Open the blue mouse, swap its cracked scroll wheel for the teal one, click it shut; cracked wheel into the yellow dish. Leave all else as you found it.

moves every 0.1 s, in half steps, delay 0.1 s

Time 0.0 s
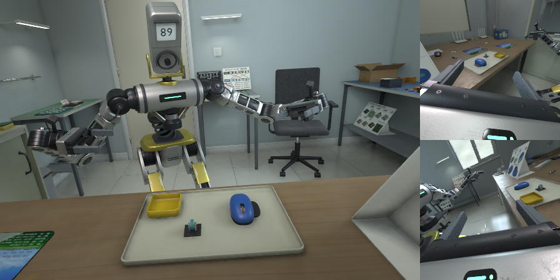C518 R410557436600506500499513401110e350591498 L567552455426507434437525573110e569571549

hold
B505500500
B518500500
B535500500
B546500500
B547500500
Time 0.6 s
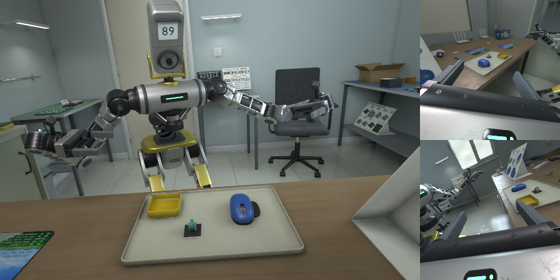C518 R415557424600507499499513401110e355591486 L572552444426507433437525573110e574571537

B540500500
B525500500
hold
hold
hold
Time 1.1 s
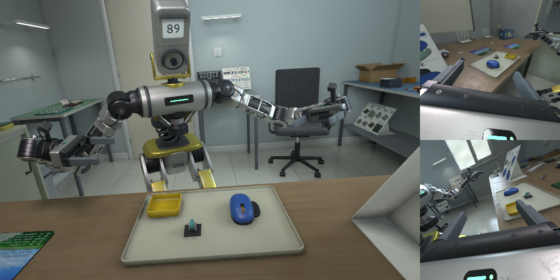C518 R419557414600506500499513401110e359591475 L576552433426507434437526573110e578571526

hold
hold
R521502500500500500466 L495502496502500499460
R544504501 L490506491502500499460
R566504501 L487510488502502499460
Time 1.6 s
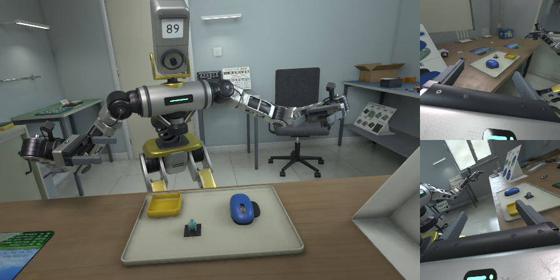C518 R424558414600507500499513401078e360592475 L575553432426508434437525574078e578571526

R582506500 L484512485505502497460
R595508498 L479514481507502498460
R604508496500502500500 L475516478507502496461
R602510494503510505500 L472520475507502496500
R595512491506518508500 L470522474509502497500
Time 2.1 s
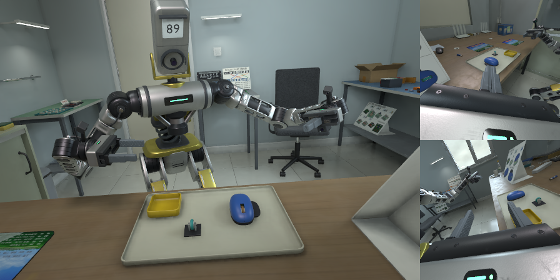C518 R450560413600508497496514401076e363593467 L569557427425514436439522576000e578571522

R579512488507526511500 L466522473510502495500
R567512487509532513500e495486467 L467522471510502495500
R558512486508536515500e510494461 L468524469510502495500
R557510484509536513500e537512455 L468524469510502495500
R555510483510536514500e568530454 L465522471510502495500
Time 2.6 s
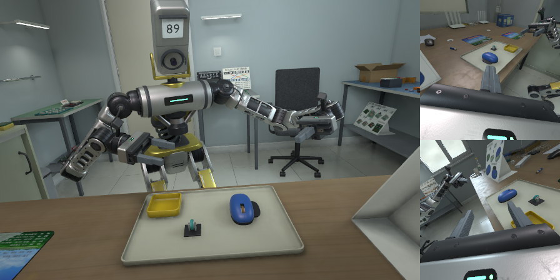C518 R469563410593521471467519407076e366592457 L560564419424524439442518580000e577572516

R555510483510536514500e595540456 L465522471510504495500
R554510481510536514500e611538459 L467524471510504495500
R552512480510534514500 L469524472510502495500
R543510484507528511500 L473518477509500497500
R531506488505520510500 L481512482507500498500
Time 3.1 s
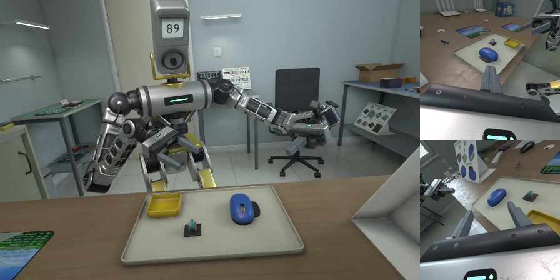C518 R483566406578535448439521424076e393601447 L551569411424532444445512582000e575572509

R529502494504516507500e534480452 L484510485505502497500
R530502497504514507500e474418394 L486512485505502497500
R526504496505512506500e447368365 L485510487
R514510488505514506500e458358385 L486508490502500499500
R510512486505514506500e489394426 L488508490505500497500
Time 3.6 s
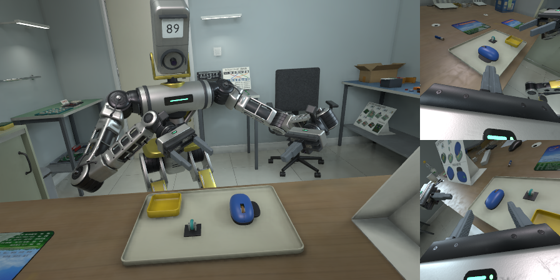C518 R490568404567542439428520434076e391579423 L547572407424536446446510583000e574573505

R512508487505512506500e516434455 L488508490505502497500
R517506491505512504500e532460470 L486510490
R524508489506516506500e551474476 L484512485504502499500
R536512484509524511500e582480479 L477514478507502496500
R546516479510530514500e602476481 L472518475508502494500
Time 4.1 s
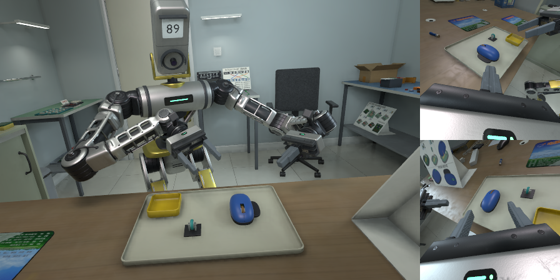C518 R496570400554549431417518448076e403567414 L543575403424540450448507585000e572572500

R549516477510532516500e603462483 L473520477507502496500
R546516474510532516500e596450487 L475518478507502496500
R544516472510534514500e590444494 L477516480507502496500
R541518469509532513500e583446502 L479514481507500498500
R537518469509530513500e577452509 L482514484507500498500
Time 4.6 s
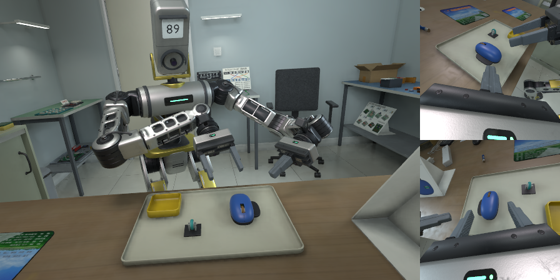C518 R508575393523561424403509477076e428554412 L536580398424546454449503586000e569572492

R530516471509528511500e567464514 L484510485505502497500
R525514474507524511500e556466515 L485510487503502497500
R520512477506518508500e544470513 L486508490503500497500
R514510481505514506500e532480512 L490506491
R508506488503510503500e520486508 L494502494502500499500
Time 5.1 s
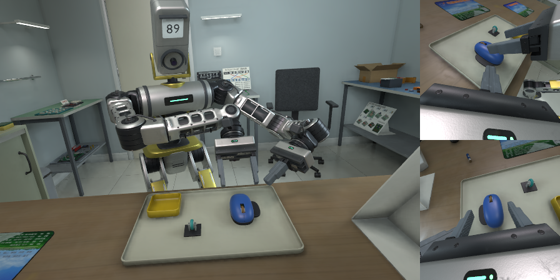C518 R514579386501567426400500499076e443546415 L532582394425550456450501587000e567571488

L497502497
hold
hold
hold
R499506489500498500496 L497502497
R496512478e491496495 L492506493
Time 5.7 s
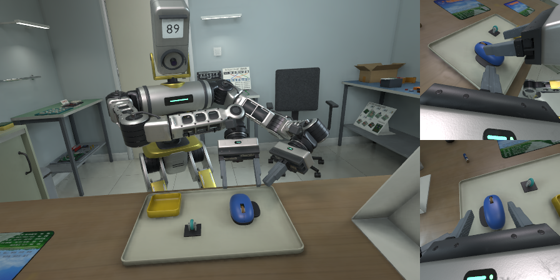C518 R515579385500567426400500500075e443545416 L532583394425550457450500587000e567571487

R494518471e494484494 L486512490
R496520474e489482495 L485516489500498500500
R496526480500498500500e491486495 L485518489
R497532489 L485520493500498500500
R500532494 L489522497
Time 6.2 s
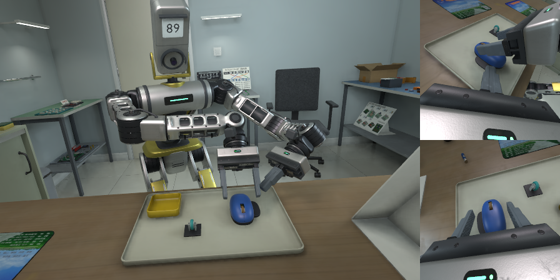C518 R514585379501567426400500499072e442543415 L528586391425550456449500586000e565573486

R501528498 L490516499
R500522500 L494512500
R500516500 L496508501
R500508500 L498504499
hold
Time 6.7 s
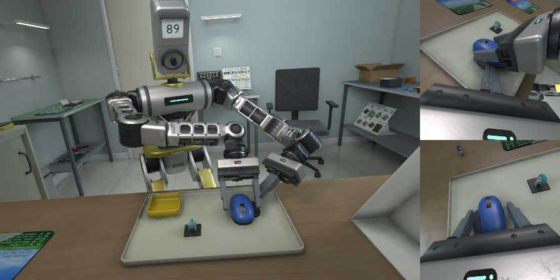C518 R514591378501567426400500499072e442545415 L526590391426550456449500586000e564575486

L500500500
hold
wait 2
R500500500500500500475 L495502496
L489504495
L485506493
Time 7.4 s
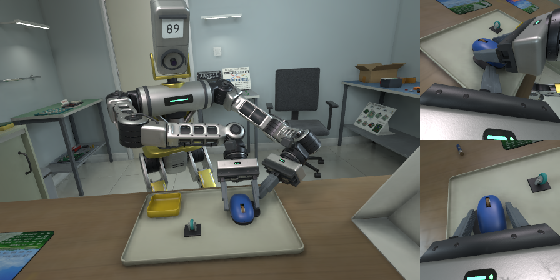C518 R514591378501567426400500499057e442545415 L525590390426550456449500586000e563575486

L485508493
L490510493
L493510496
L497518497
L498528499
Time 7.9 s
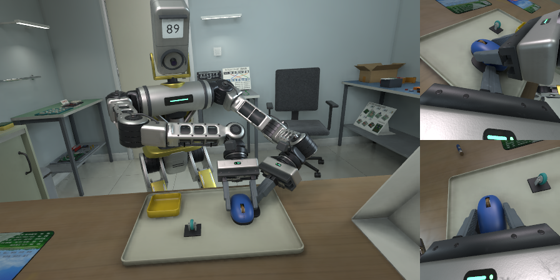C518 R514591378501567426400500499057e442545415 L522592389426550455449500586000e562576484

L501538502
R500498500 L503546505
R500490500
R500478500 L500546506
R498468499
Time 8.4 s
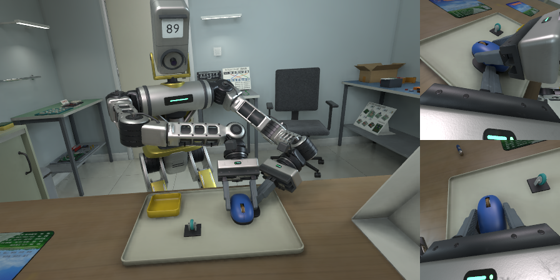C518 R514589379501567426400500499057e442544415 L522592388424546454449502586000e561577485

R494464498 L501544504
R478470504 L501532504
R464484508 L501516504
R450494512 L505496504508496494500
R441498515 L514478502506494494500
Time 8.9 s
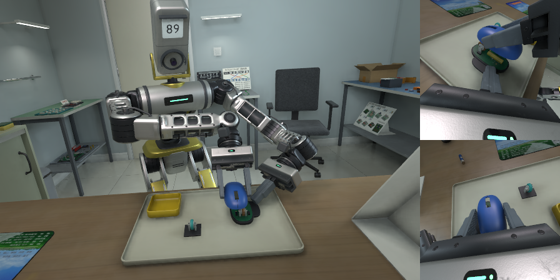C518 R508582380501567426400500499057e434541411 L523592389425548455448501586000e562576485

R436500518500500500500e443480483 L529466501504494495500
R438506519e448476486 L546466499504492495500
R447520515e455494490 L561466500503490497500
R459536512e466512494 L567462500504490495500
R475540507e484514497 L563466500504490495500
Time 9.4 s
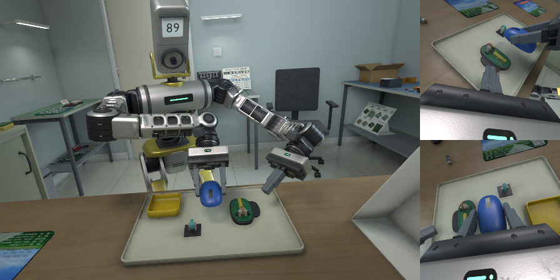C518 R492585384501567426400500498057e421539408 L534584389431553451442500581000e567569486

R491540503e496520501 L552472499501490496500
R498530499e498518501 L538478499501494498500
R500520500e504508501 L525484499501496498500
R500514500e500508500 L513498500
Re500502500
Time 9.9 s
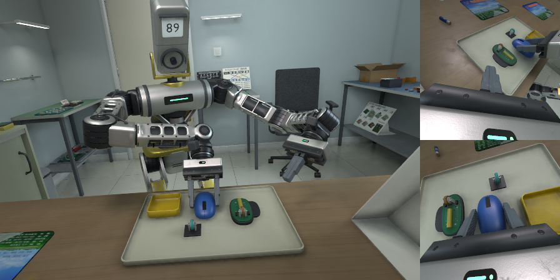C518 R490593385501567426400500499057e421543408 L545578389436556447437500578000e570565487

L500498500
hold
hold
hold
R500500500500500500515
hold
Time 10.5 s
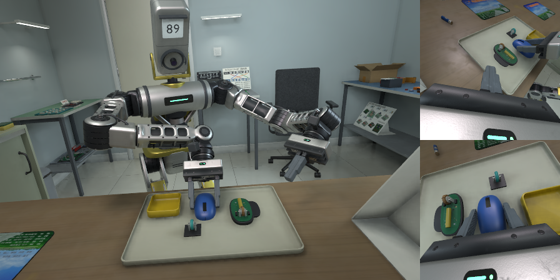C518 R490593385501567426400500499058e421543408 L545577389436556447437500578000e570565487

hold
hold
R500492500
R500478500
R505462497
R512452495498500499500
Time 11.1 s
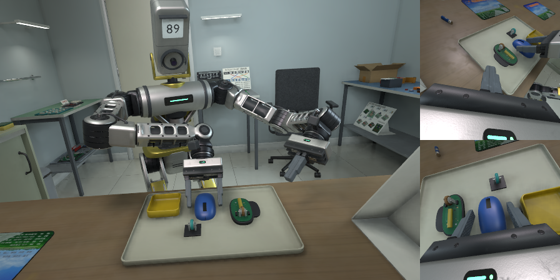C518 R490590385501567426400500499072e421540408 L545577389436556447437500578000e570565487

R524458489496500501500
R541476481496500501500
R558492476496498501500
R569496471494498500500
R568498470494498498500
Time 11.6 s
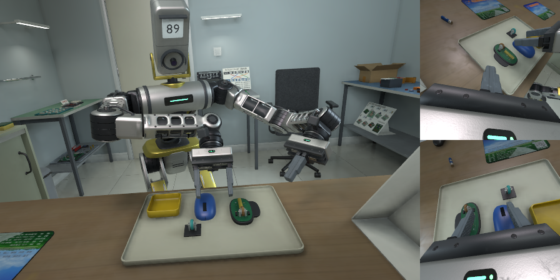C518 R501583380501564424400499498072e431538410 L545577389436556447437500578000e570565487

R558500476494498498500
R543502482
R531504488496500499500
R517504493
hold
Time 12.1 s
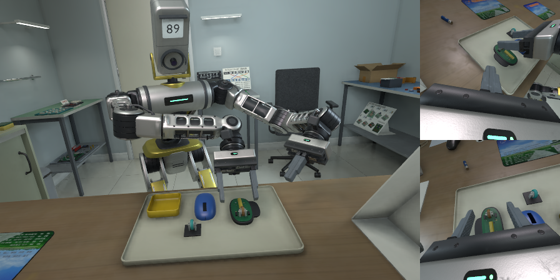C518 R513583375502561421400500498072e441539414 L545577389436556447437500578000e570565487

R502502499
hold
R500500500
R499504498500500500462
R500512492
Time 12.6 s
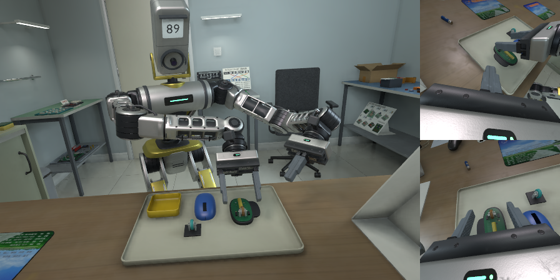C518 R514583375502561421400500498072e441540414 L545577389436556447437500578000e570565487

R501520490
R502522494
R501520498
R500516500
R500510500
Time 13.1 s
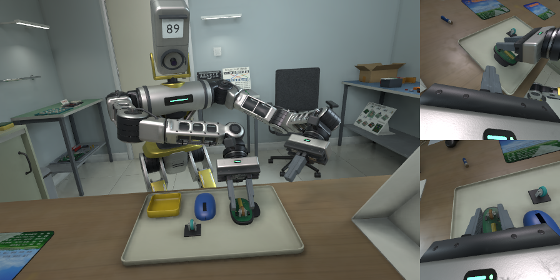C518 R514588373502561421400500498034e442542414 L545577389436556447437500578000e570565487

hold
R500502500
hold
hold
R500500500499500502482
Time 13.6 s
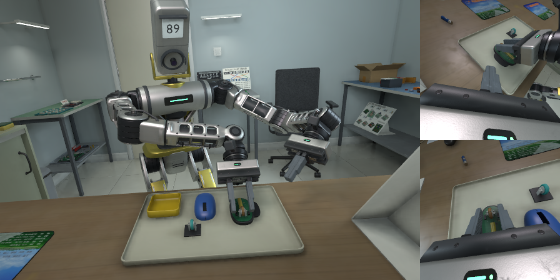C518 R514589373502561421400500498034e442543415 L545577389436556447437500578000e570565487

hold
R500498500500500500500
hold
R500492500
R500478500
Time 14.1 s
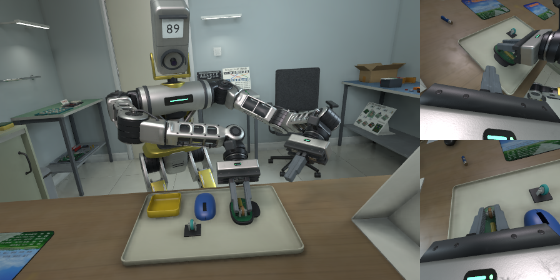C518 R514589373502561421400500498021e442542415 L545577389436556447437500578000e570565487

R493466502
R479464506502500499500
R460472513
R442486518504500501500
R424498523504500501500
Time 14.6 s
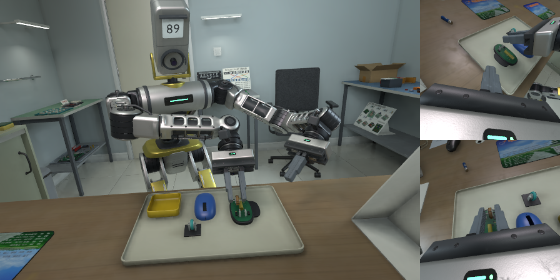C518 R508581376503562422400501497021e433538411 L545577389436556447437500578000e570565487

R408500528504502501500e417488477
R396502533506502502500
R393502534506502502500
R398504532506502500500
R408502528506500500500
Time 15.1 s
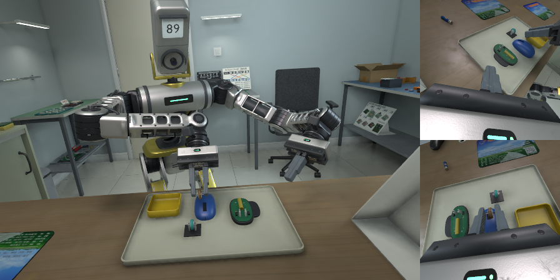C518 R482581384502565424400500498021e409536407 L545577389436556447437500578000e570565487

R419504526
R433506521504502501500
R452512515
R472520508
R486520504502500501500
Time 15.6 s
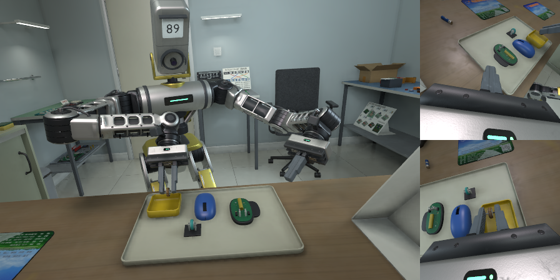C518 R464583389502568426400500498021e394538408 L545577389436556447437500578000e570565487

hold
hold
hold
R498506499
R496514501
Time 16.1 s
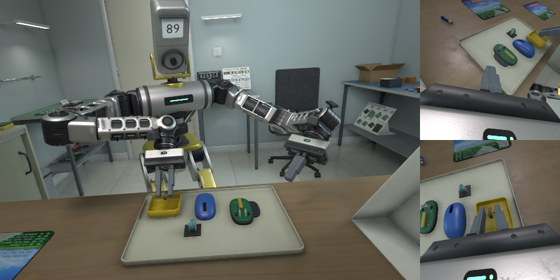C518 R463585389502568427400500498021e393538409 L545577389436556447437500578000e570565487

R496520501e502500501
R498524499e500506500
R500520500e500510500
R500516500
R500508500
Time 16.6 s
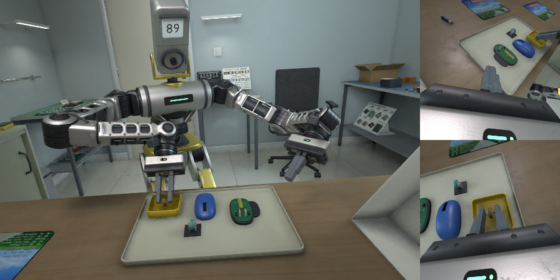C518 R462590389502568427400500498021e393540409 L545577389436556447437500578000e570565487

hold
hold
hold
R500500500500500500517
hold
hold
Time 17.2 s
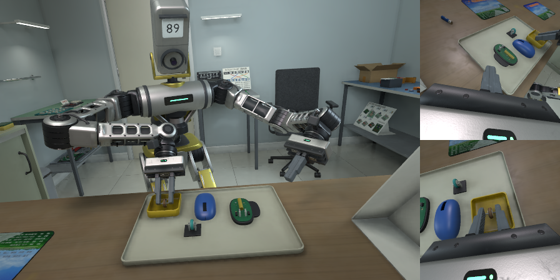C518 R462591389502568427400500498038e393540409 L545577389436556447437500578000e570565487

hold
R500492500
R500476500
R507464492
R518460476498500501500
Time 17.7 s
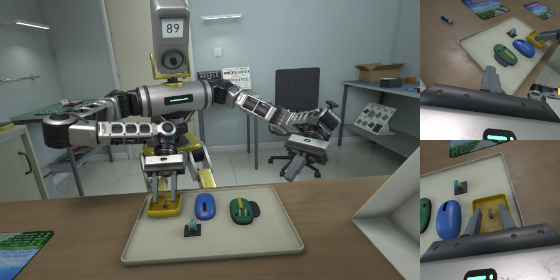C518 R462587389502568427400500498038e393538409 L545577389436556447437500578000e570565487

R530468463496500501500
R540484452496500501500
R549496442
R553498435496500499500e544498494
R553502437494500498500e547496496
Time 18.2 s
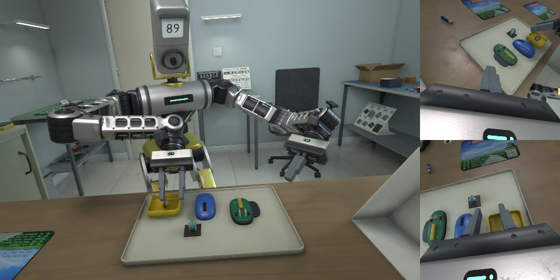C518 R473582377501566425400500498038e402537407 L545577389436556447437500578000e570565487

R547506443
R536516457496498501500
R523530473
R512538487
R504532495498500499500
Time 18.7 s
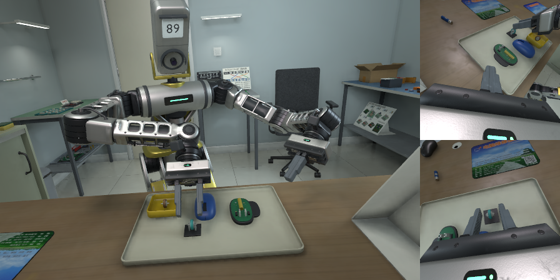C518 R482587365501564423400499498038e411539407 L545577389436556447437500577000e570565487

R501520498
hold
hold
hold
R500500500500500500478
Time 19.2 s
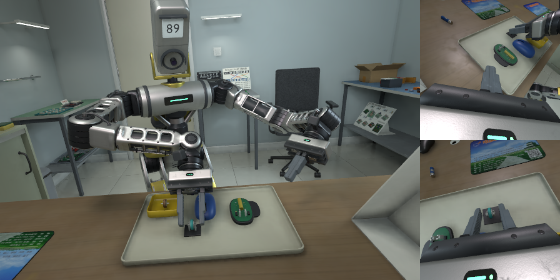C518 R483590365501563422400500498038e411541407 L545577389436556447437500578000e570565487

hold
hold
hold
R502492501
R502480501
R508468502
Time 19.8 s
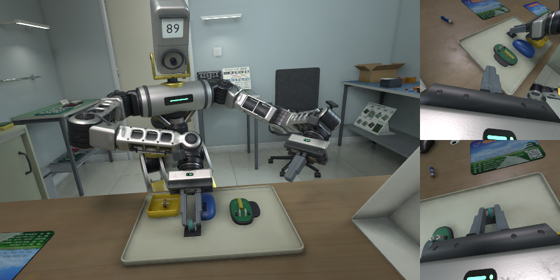C518 R483589365501563422400500498021e411540407 L545577389436556447437500578000e570565487

R518460503
R535466509
R550482513498500499500
R566494518
R579498522498500499500
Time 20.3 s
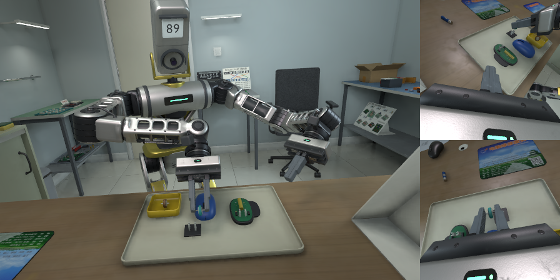C518 R492582367501563422400500498021e421538408 L545577389436556447437500578000e570565487

R581500523
R573500520498500499500
R562502517
R548506515498500499500
R533512510
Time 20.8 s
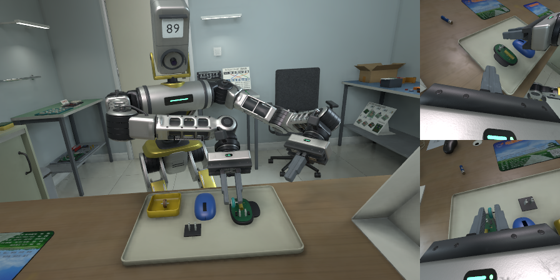C518 R511582372501562421400500498021e440540413 L545577389436556447437500578000e570565487

R515518505
R504516501e508500502
R500508500
R500500500500498500500
hold
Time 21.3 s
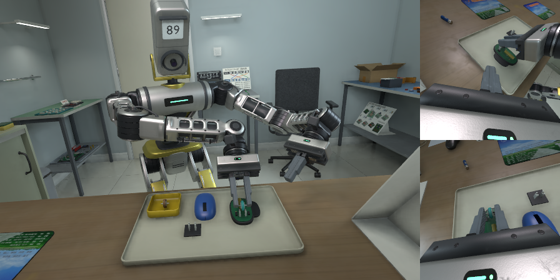C518 R514585373501561421400500498021e442540414 L545578389436556448437500578000e570566486

hold
R500508500
R500514500
R500516500
R500516500
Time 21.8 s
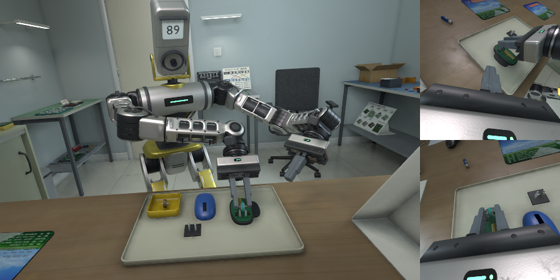C518 R514587373502561421400500498021e442541414 L545577389436556447437500578000e570566486

R500512500
R500508500
R500504500
hold
hold
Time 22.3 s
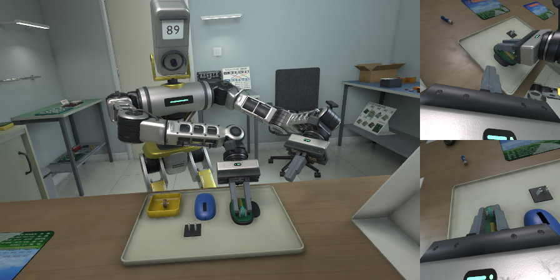C518 R514589373502561421400500498021e442542415 L545577389436556447437500578000e570566486

R500500500500500500540
R500500500500500500540
R500500500500500500540
R500500500500500500521
hold
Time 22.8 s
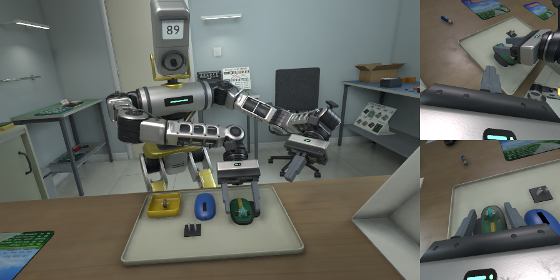C518 R514589373502561421400500498075e442542415 L545577389436556447437500578000e570566486

hold
R500492500
R499478502
R489468507
R474468517
R458476529
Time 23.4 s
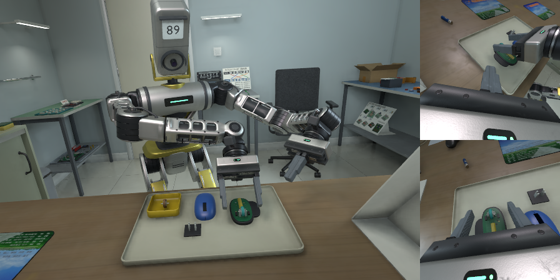C518 R512584375502561421400500498075e439539413 L545577389436556447437500578000e570566486

R447488538
R439496542e451486483
R437500542e456474487 Le499496502
R442502539502502501500e459474490
R452502534e471482493
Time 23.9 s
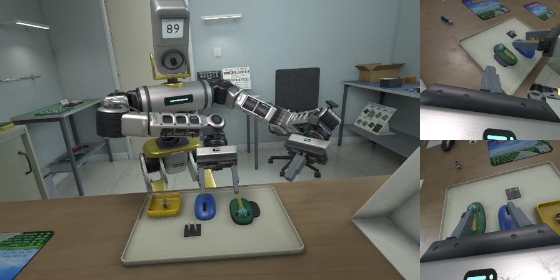C518 R497582385502561421400500497075e427534409 L545577389436556447437500578000e570565487

R465504527e476486495
R476506518e490484499
R487510509e496486501
R495502503e496496499
R498500501e500498500
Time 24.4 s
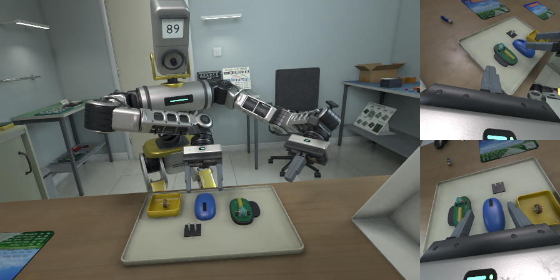C518 R490583390502562421400500498075e424531408 L545578389436556448437500578000e570565487

Re498498499
hold
R501506496500500500495
R499518489
R500528487
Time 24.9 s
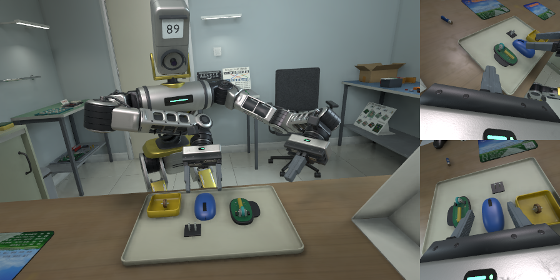C518 R490584390501562421400500498070e424532408 L545577389436556447437500578000e570565487

R499532489
R500530494
R501524498
R500514500
R500506500
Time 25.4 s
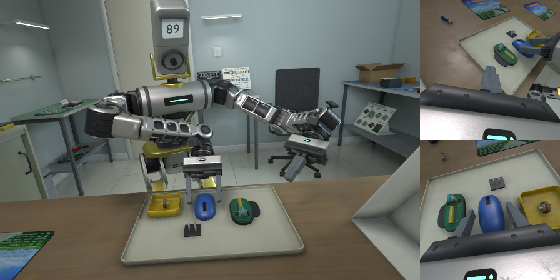C518 R490591388501562421400500498070e424536408 L545577389436556447437500578000e570565487

R500502500
hold
hold
R500500500500500500480
hold
hold
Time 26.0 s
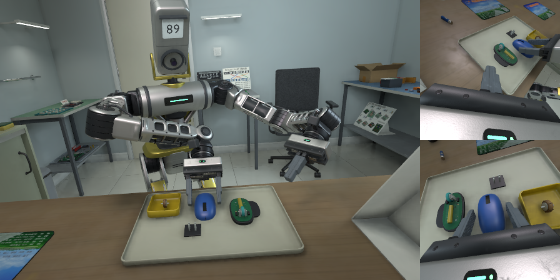C518 R490592388501562421400500498056e424536408 L545577389436556447437500578000e570565487

hold
R500492500
R500476500
R504460499
R512450495
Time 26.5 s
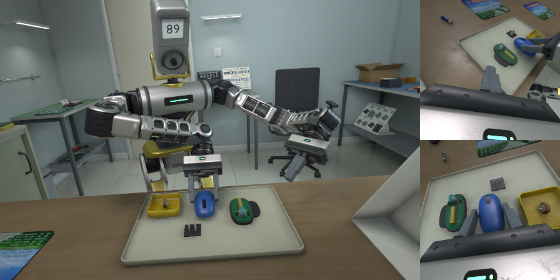C518 R490587388502562421400500498055e423534408 L545577389436556447437500578000e570565487

R528456492
R546474487
R562490483
R571498480
R568500481
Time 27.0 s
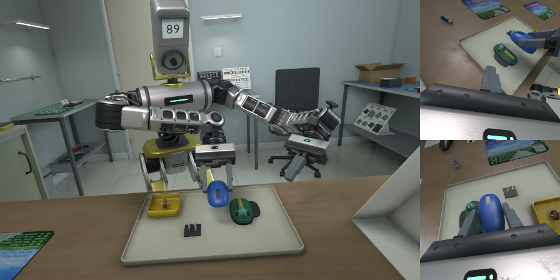C518 R503581384501562422400500499055e434532411 L545577389436556447437500577000e570565487

R557500484
R541502488
R528508492
R516510496
hold
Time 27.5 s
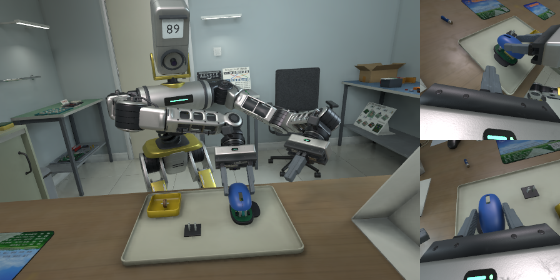C518 R513582381501562421400500498055e442534415 L545577389436556447437500578000e570565487

hold
R500500500
hold
R500506500500500500490
R500516500
R500524500e506508502
R500526500500498500500e504506501
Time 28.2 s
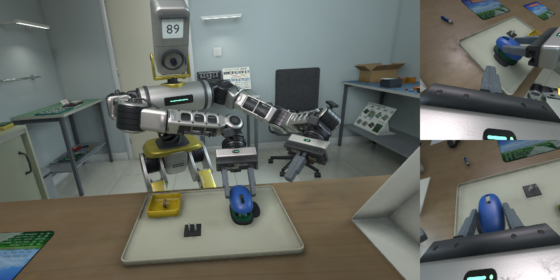C518 R513584381501562421400500498056e443535415 L545577389436556447437500578000e570565487

R500524500
R500520500
R500514500
R500512500
R500514500
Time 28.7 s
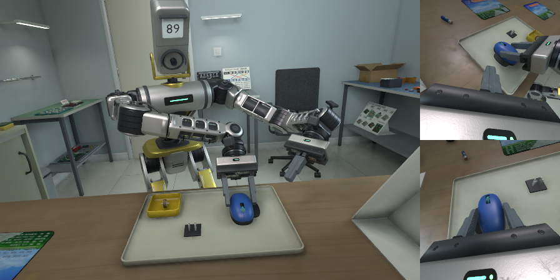C518 R513589381502562421400500497057e443537415 L545577389436556447437500578000e570565487

R500522500
R500528500
R500536500
R500538500
hold
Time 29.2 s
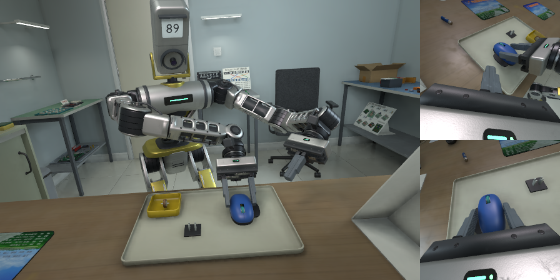C518 R513590381502559419400500498057e444538415 L545577389436556447437501578000e570565487

R500530500
R500514500
R500504500
R500496500
R500492500
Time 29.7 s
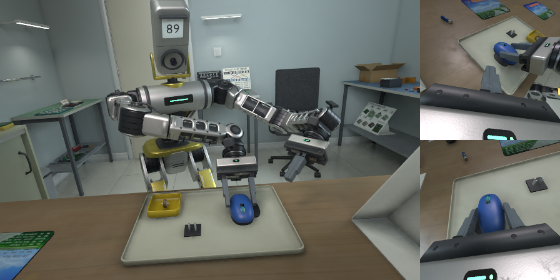C518 R514590381502561421400500498057e443537415 L545578389436556447437500578000e570565487

R500492500
hold
hold
R500502500
R500508500
hold
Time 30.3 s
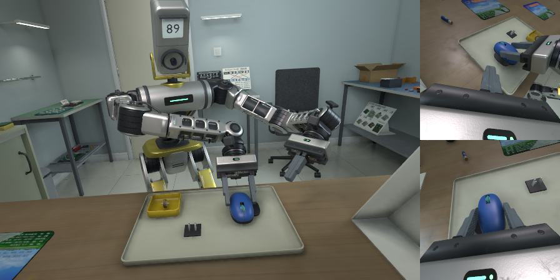C518 R514589381502562421400500497057e443537415 L545577389436556447437500578000e570565487

hold
hold
R500500500500500500539 L500500500500500500540
L500500500500500500540
L500500500500500500540
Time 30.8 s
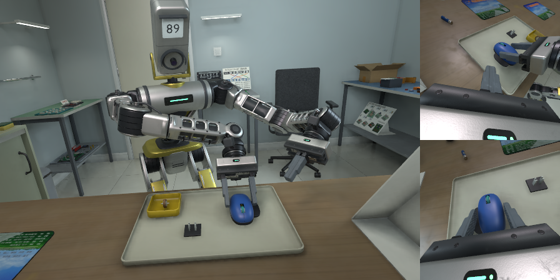C518 R514590381502562421400500497090e443537415 L545577389436556447437500578021e570565487

L500500500500500500540
L500500500500500500540
L500500500500500500515
hold
hold
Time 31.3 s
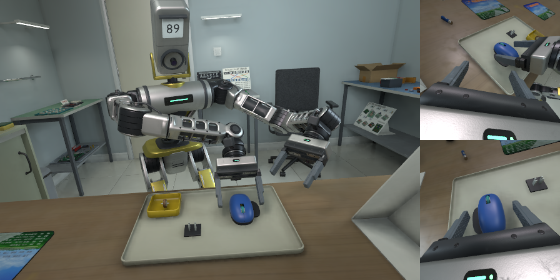C518 R514590381502562421400500497096e443537415 L545577389436556447437500578091e570565487

R500492500
R499478502
R491464508
R482454518
R470450529
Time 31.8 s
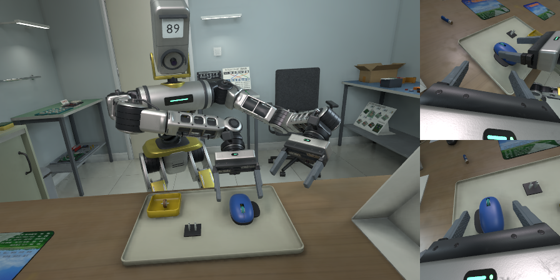C518 R512583383502562421400500497096e441533414 L545577389436556447437500578091e570565487

R459448538
R457452539
R462458536
R468468530502502501500
R475476522e485472500
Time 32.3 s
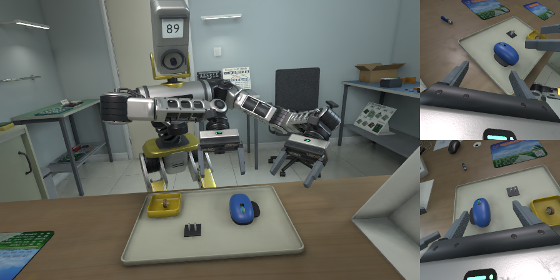C518 R501571392502562422400500497096e433526411 L545577389436556447437500578091e570565487

R485484514e491474501
R494492506e498488501
Re500498500
hold
R500502500
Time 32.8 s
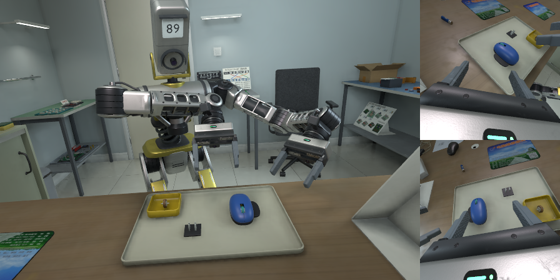C518 R499568394502562422400500498096e432523412 L545577389436556447437500578091e570565487

hold
hold
R500502500
hold
hold
hold
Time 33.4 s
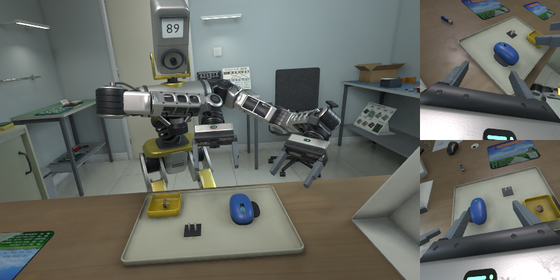C518 R499569394502562422400500498096e432523412 L545577389436556447437500578091e570565487

hold
hold
hold
hold
hold
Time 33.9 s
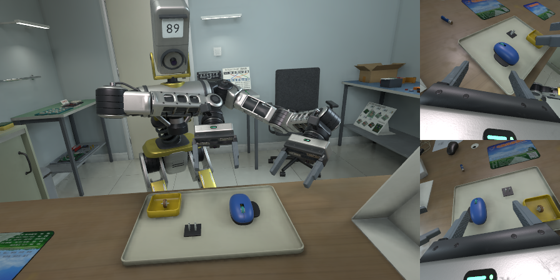C518 R499569394502562422400500498096e432523412 L545577389436556447437500578091e570565487

hold
hold
hold
hold
hold
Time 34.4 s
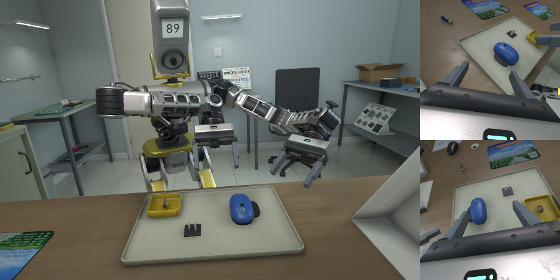C518 R499569394502562422400500498096e432523412 L545577389436556447437500578091e570565487

done
